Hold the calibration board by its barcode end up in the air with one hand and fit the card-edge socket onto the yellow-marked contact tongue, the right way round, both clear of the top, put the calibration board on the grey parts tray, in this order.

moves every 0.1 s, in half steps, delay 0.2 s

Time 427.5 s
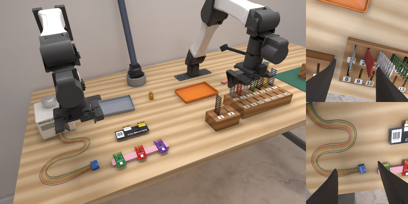C533 R437605380499600504593499536075 L575607433499600501593501537075

hold
R506500501500492500500
R513498505500482500496
R527500506498466500500
R545502507498452500500
R556504507498442500500
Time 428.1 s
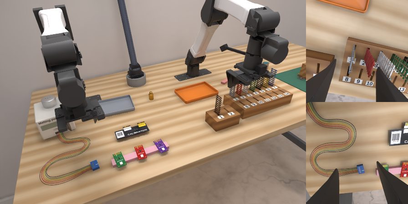C533 R439605381499600504589499545071 L575607433499600501593501537075

R557504510498438500497
R552508515498440500500
R549514518500440500500
R549522520502438502500
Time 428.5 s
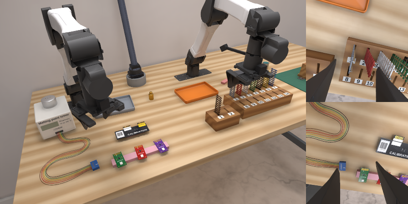C533 R447606383499600503570499571068 L575607433499600501593501537075

R549530522502438502500
R551534521502440502500
R551536519502440502497
R551538519502440502500
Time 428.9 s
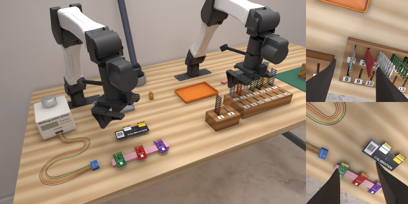C533 R457608387499600502538499592068 L575607433499600501593501537075

R551542523500438502500
R549542522500438502500
R548544524500438502500
R543540521500446502500
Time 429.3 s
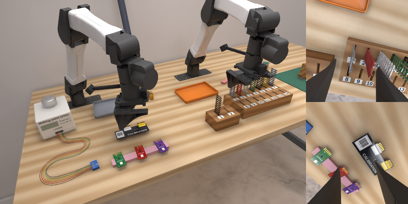C533 R467613390499600501501499600065 L575607433499600501593501537075

R533534517500458502500
R520524510502472502500
hold
hold
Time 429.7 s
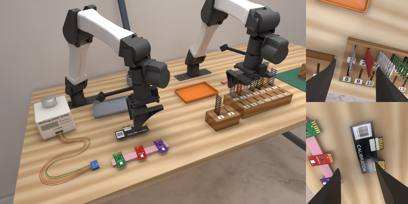C533 R475618394500600500470500595065 L575607433499600501593501537075

hold
R498512510500500500500
R498516520502502498496
R494528529504504499500
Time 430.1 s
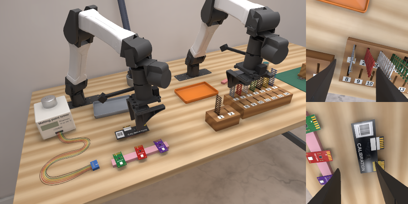C533 R475619394500600500467500594065 L575607433499600501593501537075

R496536532504506499500
R497544526504506501500
R498546518502504500500
R500540510502502500500
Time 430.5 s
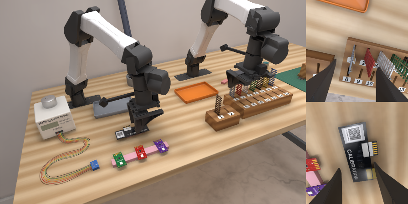C533 R474626399498600504469496595061 L575607433499600501593501537075

R499534506504500503500
R499524506
hold
hold
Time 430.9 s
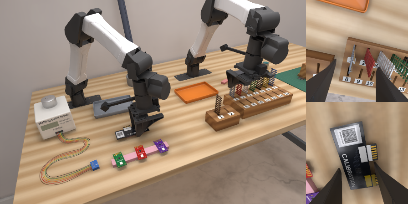C533 R474631399498600504470496595061 L575607433499600501593501537075

hold
R499512506502500500476
hold
hold
hold
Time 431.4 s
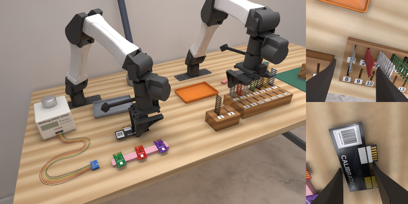C533 R474631400498600504470496595046 L575607433499600501593501537075

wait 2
R501496504502500500490
R504472501500502498500
R505462497498520498500
R507470493498548500500
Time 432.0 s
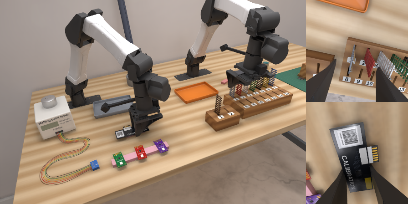C533 R473631400498600504470496595044 L575607433499600501593501537075

R506480489498570502500
R501488486497582504500
R497494487497584505500
R494498489499586506500
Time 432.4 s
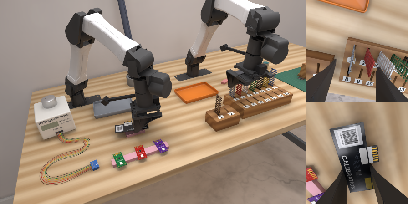C533 R474626399498600503501497600044 L575607433499600501593501537075

R494500489499584506500
R494500489499584506500
R494498489497584504500
R494494489494584501500
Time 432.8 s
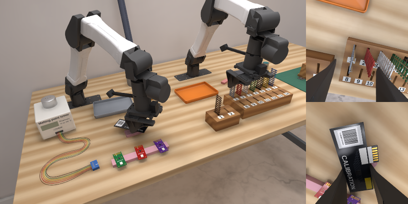C533 R473626397498600504546498589044 L575607433499600501593501537075

R494492491494584501500
R493492494496586501500
R490490498496584501500
R491488496494584501500
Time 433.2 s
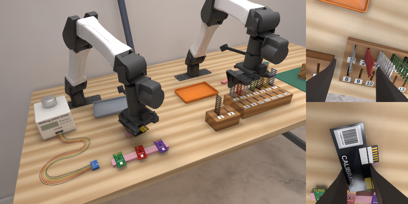C533 R473626396498600503589501546044 L575607433499600501593501537075

R491490496494584499500
R491492496494584499500
R488494498496584501500
R492496498496584501500
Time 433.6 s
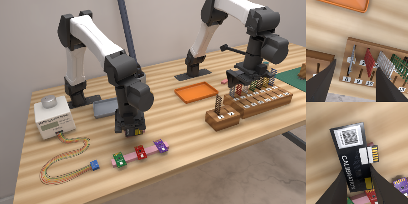C533 R471625396498600503600502500044 L575607433499600501593501537075

R492498498496586501500
R494498501496586501500
R493498503496584501500
R497500504496582501500
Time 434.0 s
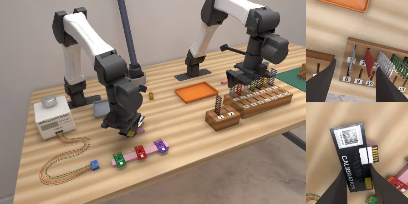C533 R470626396498600502586503449044 L575607433499600501593501537075

R495500503496574501500
R496500501496560499500
R496498499496540499500
R498498500
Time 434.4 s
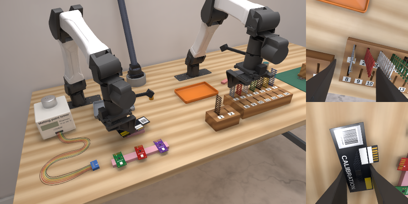C533 R469627398497600503545504411044 L575607433499600501593501537075

hold
hold
hold
R500508502500500500500
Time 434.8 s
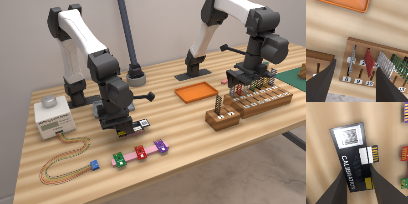C533 R469627398497600503534503406044 L575607433499600501593501537075

R497524504502498502500
R499532506
R499536504
R499532504502498502500
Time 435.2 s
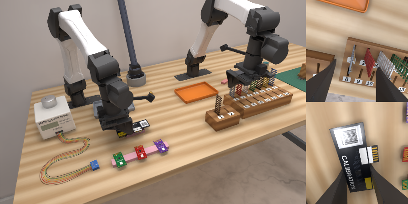C533 R469629398497600503534503406044 L575607433499600501593501537075

R499528504
hold
hold
R499516504502496500516
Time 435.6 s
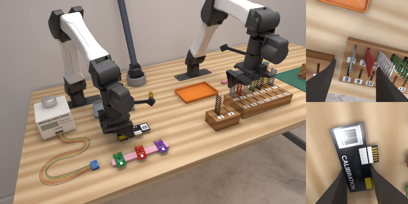C533 R469632398497600503534504406044 L575607433499600501593501537075

hold
R499514504502498502500
hold
R499514504 L500496500
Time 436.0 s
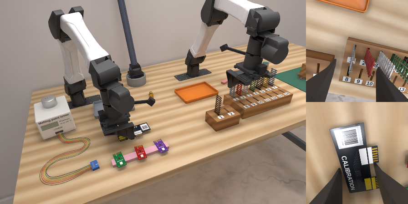C533 R469632398497600503535503406060 L575607433499600501593501537075

L502470498495500497500
R499508504 L501442496487502495500
R502480500500498500500 L480420488480510496500
R501446494498498498500 L457416481476522497500
R493420476497498493500 L434442474477534501500
R481410455497498487496 L420472473483540503497
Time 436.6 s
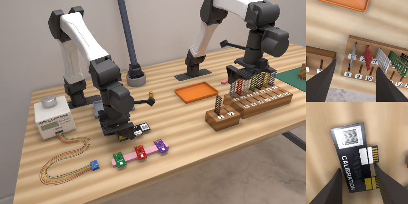C533 R469631398497600504535505406060 L573599432500600495594502534075

R461424433501498484500 L413490474487542505500
R444448423506496483500 L411496476487542505500
R441470419508492481500 L414502472487542505500
R443488417508492481500 L415506466489544506500
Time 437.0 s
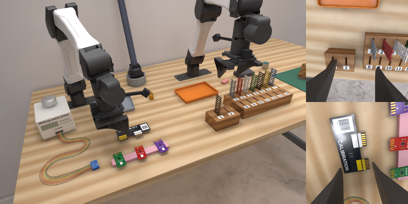C533 R464618390503600504536503407056 L558595427495599486599506510072

R447506420508492483500 L415502468489544506500
R448514424508492483497 L412502470489544506497
R449524428507492485500 L411502468489544504500
R452526433505494485500 L411504466489542504500
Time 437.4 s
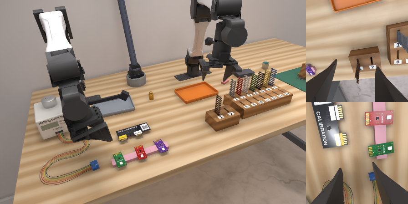C533 R455616376513599507540502408056 L545595422488598482599509486072

R460526447505496487500 L409504467489542506500
R469522461504496489500 L406502469489544506500
R482514480 L406502469489544506500
R492508490 L405504466489544506497
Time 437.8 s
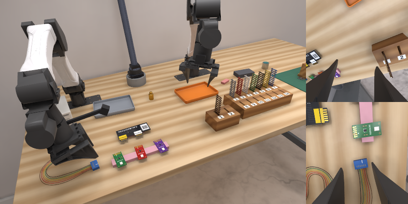C533 R446620364521597511544501410053 L529596417481596479591510460069

L405512466489542506497
L407522467489542506500
L410538471491542506500
L411552476493542505500
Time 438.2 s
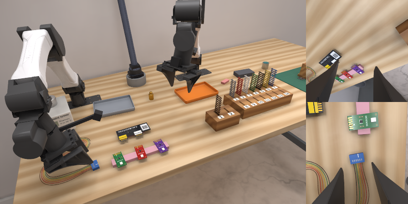C533 R443621362523597512545500411053 L510596411471593478575508434066

L418564479491540504500
L424572480489538504500
L430574484491536506500
L433578486493532505500
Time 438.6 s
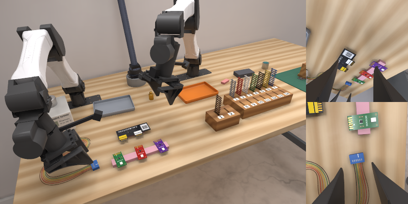C533 R443621362523597512545500411053 L495605407463591481556505417066

L443572490495526503500
L456560495498522502500
L473540501
L487526503
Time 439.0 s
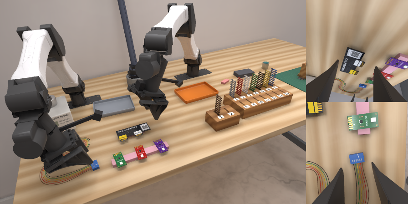C533 R443621362523597512545500411053 L483616404457588482540500408066

hold
hold
R506516501504500499500 L488510500495506503497
R512528502508502500496 L482506498491508506495
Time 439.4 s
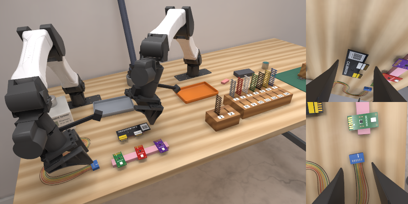C533 R443621362523597512545500411053 L482618404456588483537500407066

R514542503510504500500 L476516499486510509500
R516550503510504500500 L476518499485510511500
R514548503 L482524498488510510500
R511542506 L491526496495506505500
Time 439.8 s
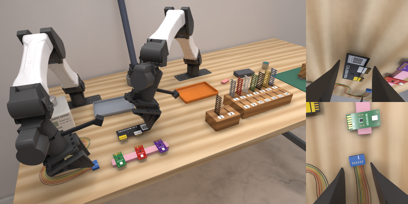C533 R445626362522596515543504410049 L479624403453586480533497406061

R508534510 L494516499
R506526509 L492510500
L495512503
hold
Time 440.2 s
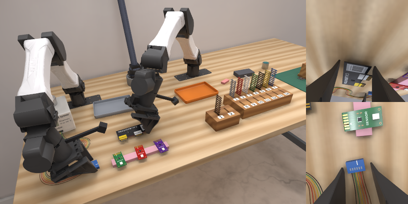C533 R445631362522596515543504410049 L478627403451585479532495405061

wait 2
R507516507 L495496503500502502500
L495488503497500504500
R507516507506500499500 L496484501
R506518509 L498482502496500501500
hold
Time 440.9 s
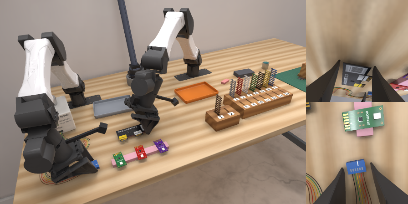C533 R445631362522596515543504410049 L478628402451584479532495405061

hold
hold
R509518508506500499474 L498482500496500501475
hold
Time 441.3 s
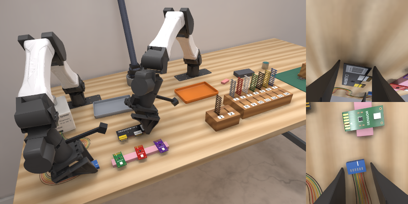C533 R445631362522596516543505410049 L478628403451584478532494405061

L498482502
R507516506
hold
hold
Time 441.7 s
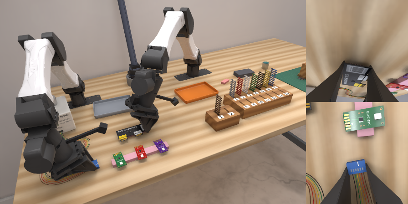C533 R445631362522596516543505410031 L478627403451584478532494405044

R505502507502500498500 L496476499
R502474511500500498500 L495460497498500502500
R500444520496496497500 L496436501
R501418535495490495500 L495408503494500499500
R509408547489482492500 L503406527493500493500
R521412555484472489500 L512422564493500484500
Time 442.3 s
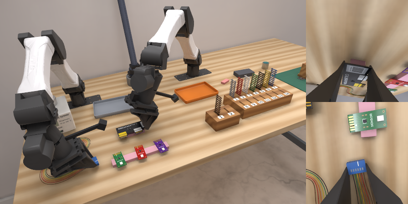C533 R445625365522596517545505411031 L478621404452585479532495405044

R532424566482464488500 L520438594492500478500
R534434574484460489500 L525448607491502474500
R533442580486458489500 L529454608493502472500
R531448580488458487500 L531458608493500472500
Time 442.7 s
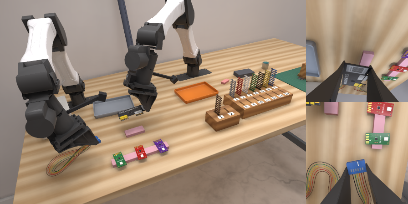C533 R448613373525596511559493420031 L480611416461589477530488405044

R530456575488460487500 L531464606493500472500
R528464573486460487500 L531464606491500474500
R528468573486460487500 L528462604491502474500
R529472569484460487500 L528460602491502474500
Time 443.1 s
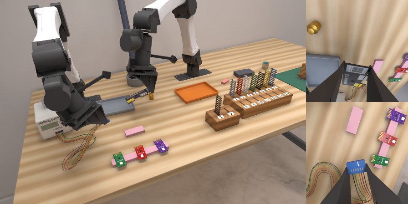C533 R455604388529595509579481441031 L486603438480594473525479406044

R529476567484460487500 L526464591493500476500
R529482567484460487500 L526472573494500480500
R529486567484460487500 L519482549495500487500
R531488568484460487500 L513490525
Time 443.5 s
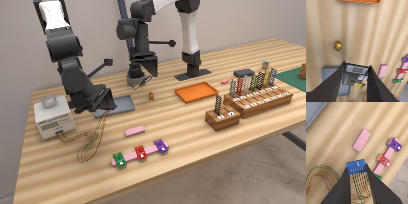C533 R459601400534594508589471464031 L490597454494595470520472406044

R531486568484460487500
R529484567484460487500
R529482567484458487500
R529480567484458487500
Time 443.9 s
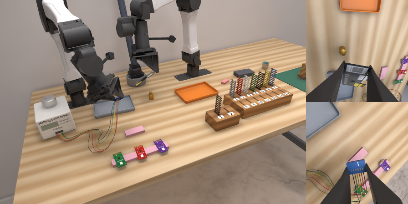C533 R464599410538592508592463487031 L491597457496595469519470406044

R529482569484460487500
R524488572482462488500
R517498575486468491500
R509510577491480494500
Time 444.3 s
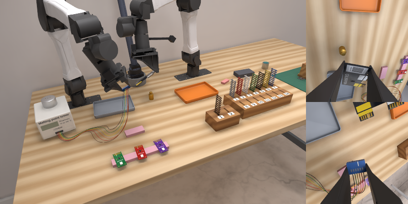C533 R470596424542590510588457517031 L491597457496595469519470406044

R500520569495490497500
R499520557
R499514536498500498500
R500508518
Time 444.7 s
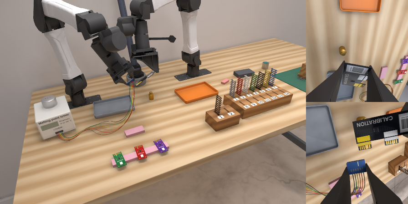C533 R471598435544589511585455527031 L491597457496595469519470406044

hold
hold
hold
hold
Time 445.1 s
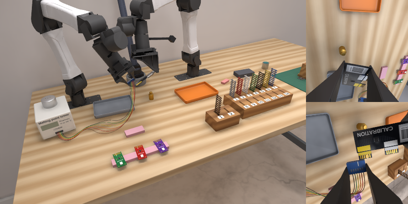C533 R471599439544589511585455527031 L491597457496595469519470406044

hold
hold
hold
R513504497500500500500
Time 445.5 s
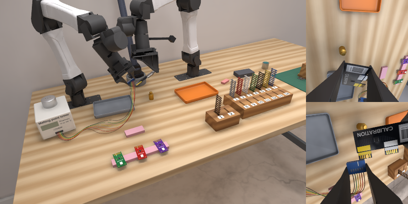C533 R471599439544589511585455527031 L491597457496595469519470406044

R526506491502500500500
R538510483504500501500
R548510477504498501500
R546512483
R537512491
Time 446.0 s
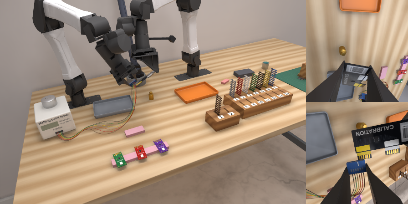C533 R474601438543590512586456527031 L491597457496595469519470406044

R520514502502500498500
R509514506502500502500
R503514507
hold
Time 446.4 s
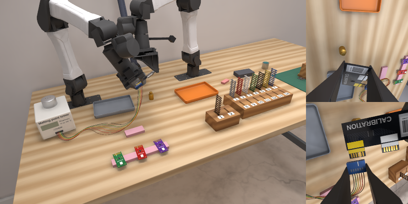C533 R479604436542590514586456527031 L491597457496595469519470406044

hold
hold
R504498501498502498500
R506488501497502495500
R504484503
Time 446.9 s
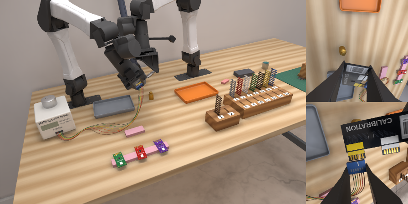C533 R479605436542590514586456527031 L491597457496595469519470406044

R502484502495502497500
R500484500
R502484500
hold
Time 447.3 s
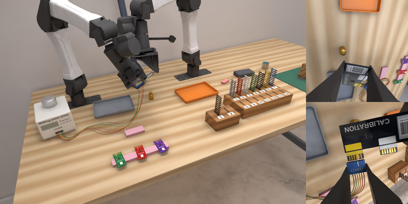C533 R479603436542590512586456527031 L491597457496595469519470406044

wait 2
R502492502
R500498508
R498500510496502497500
R496502511
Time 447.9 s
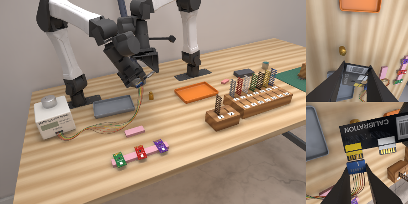C533 R479603437542590512586456527031 L491597457496595469519470406044

R496502511
R495504515
R497504516
R495504515
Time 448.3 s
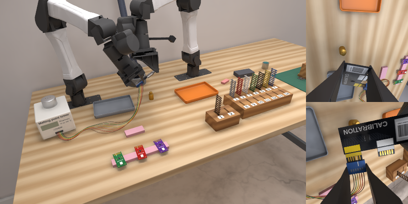C533 R479603437544589510585455527031 L491597457497595469519470406044

R495502515
hold
hold
R486506528513494507500 L500484478487494503500
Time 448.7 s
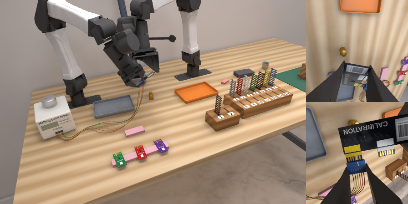C533 R480603438544589509585455527031 L491597458497595470518471406044

R477510544524492511500 L499476457477488503500
R464512564533488517500 L497464436464482505500
R452514586542486523500 L497452416451476508500
R440510606550484526500 L497436393438470512500
R428508622557482532500 L498424377430466514500
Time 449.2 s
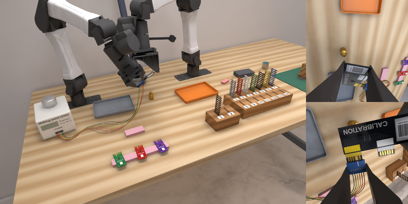C533 R479604439543589511585455527031 L492597457498595469520470407044

R425510630559482532500 L497422373427464516500
R424510632
R426510632559482532500 L495422374427466516500
L493422374
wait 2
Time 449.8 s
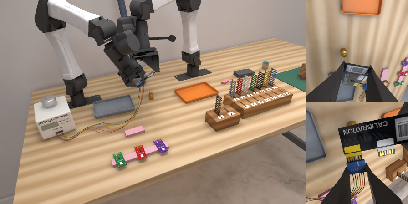C533 R479604439543590511586456526031 L493597457500595469520470407044

R433508611551484529500 L498432387436468512500
R442508592544486525500 L501442404445472507500
R452510576536488522500 L504452421454476505500
R461510559529490518500 L505464438464482505500
R469510541522490515500 L505472456473486503500
R476510528514492513500 L506480473482490500500
R474512525 L509482475484490499500
R470514525513494515500 L511482476
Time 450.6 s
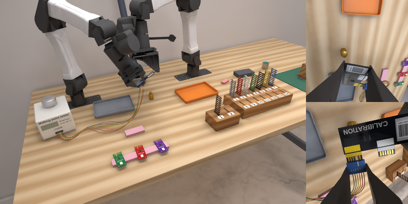C533 R480604439544589510585455526031 L492597458499596470520471406044

R467516524511494517500 L513480474482490496500
R467516524511494518500 L515480475
hold
hold
R473510531514494513500 L506482469480490500500
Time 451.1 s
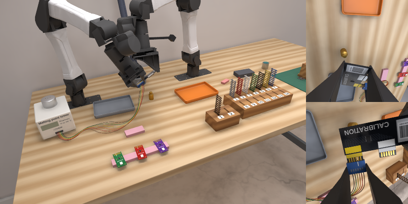C533 R480604439544589511585455527031 L492597458499596471520471406044

R475506542520492512500 L500480459475488503500
R465506562527490516500 L500470439464482505500
R451506582536488522500 L503460417452476506500
R436506601546486526500 L505446395439470508500
R425504619555482532500 L506434379431466510500
R423504625 L505432376428466512500
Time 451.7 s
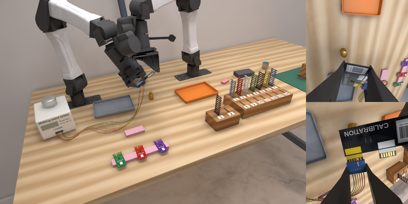C533 R479604440542590513586456526031 L492597458500595469521470407044

R426504624
R426504624555484532500 L502434380432466513500
R424502623555484532500 L502432380
hold
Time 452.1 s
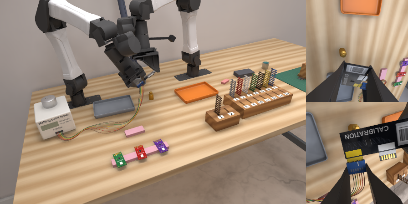C533 R479605440542590514586456527031 L493597457501595468522469407044

hold
R434502605547486528500 L503442395439470510500
R446502587540488523500 L504454409447474508500
R455504570531490519500 L505464427460480506500
R466504554522492513500 L505476446471486504500
R479504534513494509500 L505486466482490500500
R489502514503496505500 L503494486494496499500
R501500494494500499500 L504502509505500497500
R511496478487502495500 L505508527515504495500
R513496474485504495500 L506510532515504495500
R511496478487502495500 L509508524513502495500
R500498490494500499500 L511504506505498495500
R491502504502496502500 L510498490496494497500
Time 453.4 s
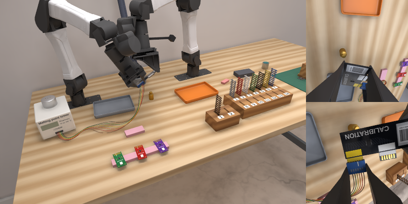C533 R480605439544589511585454527031 L492597459499596471520472406044

R491502506 L508496489495496497500
R491502506501496504500
hold
hold
R491502504501498504515
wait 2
R491502504502498502500
hold
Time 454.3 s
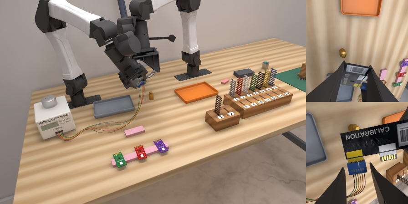C533 R480605440544589512585455527046 L492597458500595470521471407044

hold
R493498505
R490482500498498498500
R485466493497498495503 L504500493498496500500
R478460467499500496500 L484506491499496506500
R472466437500500498504 L460516486502498513500
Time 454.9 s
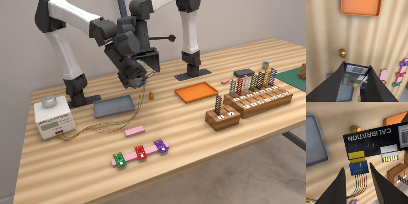C533 R479604440543589512585455527046 L492597458500595470521470407044

R474482409 L433528480503498523500
R478498396502498500504 L415532475504500529500
R482510388 L409540473503498533500
R482512388 L411546476504498531500
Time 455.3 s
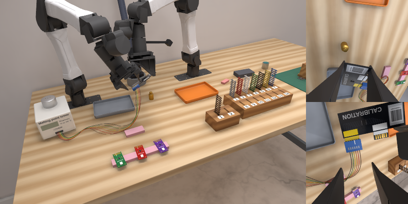C533 R474600428544589511585455527057 L485601456492595471524474406044

R484510407 L417550479504498529500
R489508432 L424556482505498526500
R493504462 L438558485504498521500
R497502483502500498503 L448556485505498517500
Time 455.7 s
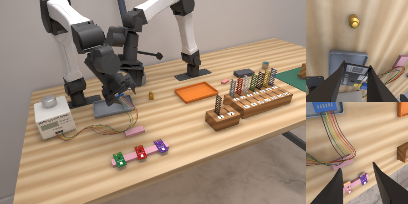C533 R470602409543590512585456527057 L469608452472592473528481406044

R501500494 L460546488503498513500
L469534492504500511500
L483524494
hold
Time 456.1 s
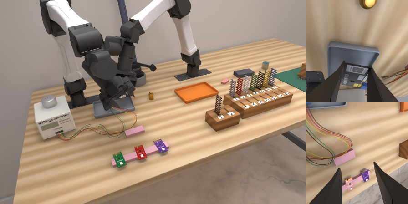C533 R470602406543589512585455527060 L459616449462589474530485406044

L498512500
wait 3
L485508503502500502500
L470508506499502504500
L458514508499504504500
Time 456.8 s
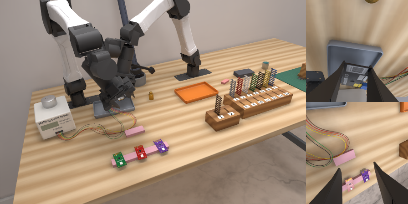C533 R470602406543589512585455527060 L458617449461588475530486406044

L449518508499506506500
L458526508
L474532507500502502500
L489532506
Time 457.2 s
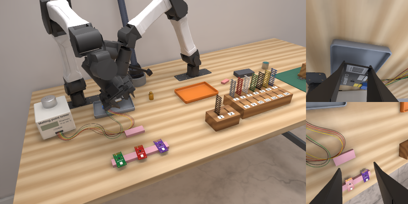C533 R470602406543589512585455527060 L452621451459588476527487405044

L497536505
L501532506
L501528504502500498500
L501520504
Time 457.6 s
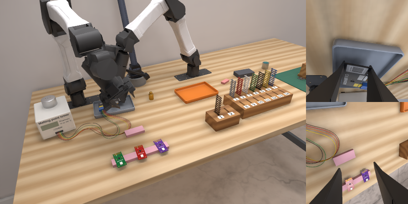C533 R470602406543589512585455527060 L450624451458587476527486405044

hold
hold
L502512502502500498510
L500508502502500498509
L499508504
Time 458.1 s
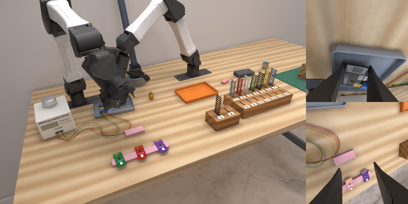C533 R470602406543589512585455527060 L450626451458588476527487405044

L502504502
L498486502500500500500
L496464501499500504500
L502440500
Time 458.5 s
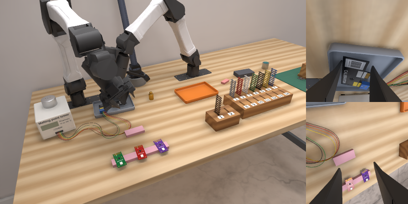C533 R470602406543589512585455527060 L450625451458587476527487405053

L511422506497502504505
L534416515497502504500
L559424520499500504506
L575432523500500502500
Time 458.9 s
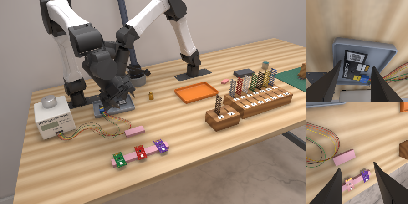C533 R470602406543589512585455527060 L452618452459588476527487405058

L585444521
L574460519
L558474516
L534486511
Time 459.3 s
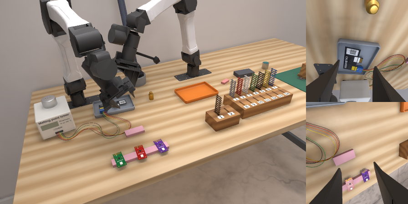C533 R470602406543589512585455527060 L466605455458587475527486405063

L517492508502502500503
hold
L507496504
hold
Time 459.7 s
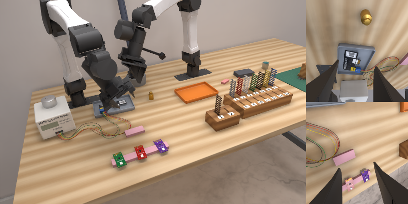C533 R470602406543589512585455527060 L469603457458587476527487405066

hold
hold
hold
hold
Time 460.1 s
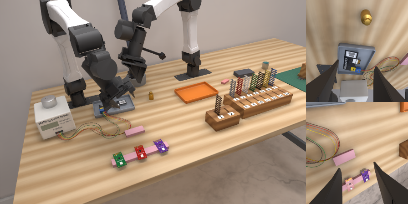C533 R470602406543589512585455527060 L469603456458587476527487405066

hold
hold
hold
hold
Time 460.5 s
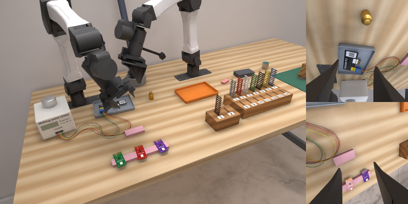C533 R470602406543589512585455527060 L469603456458587476527487405066

done
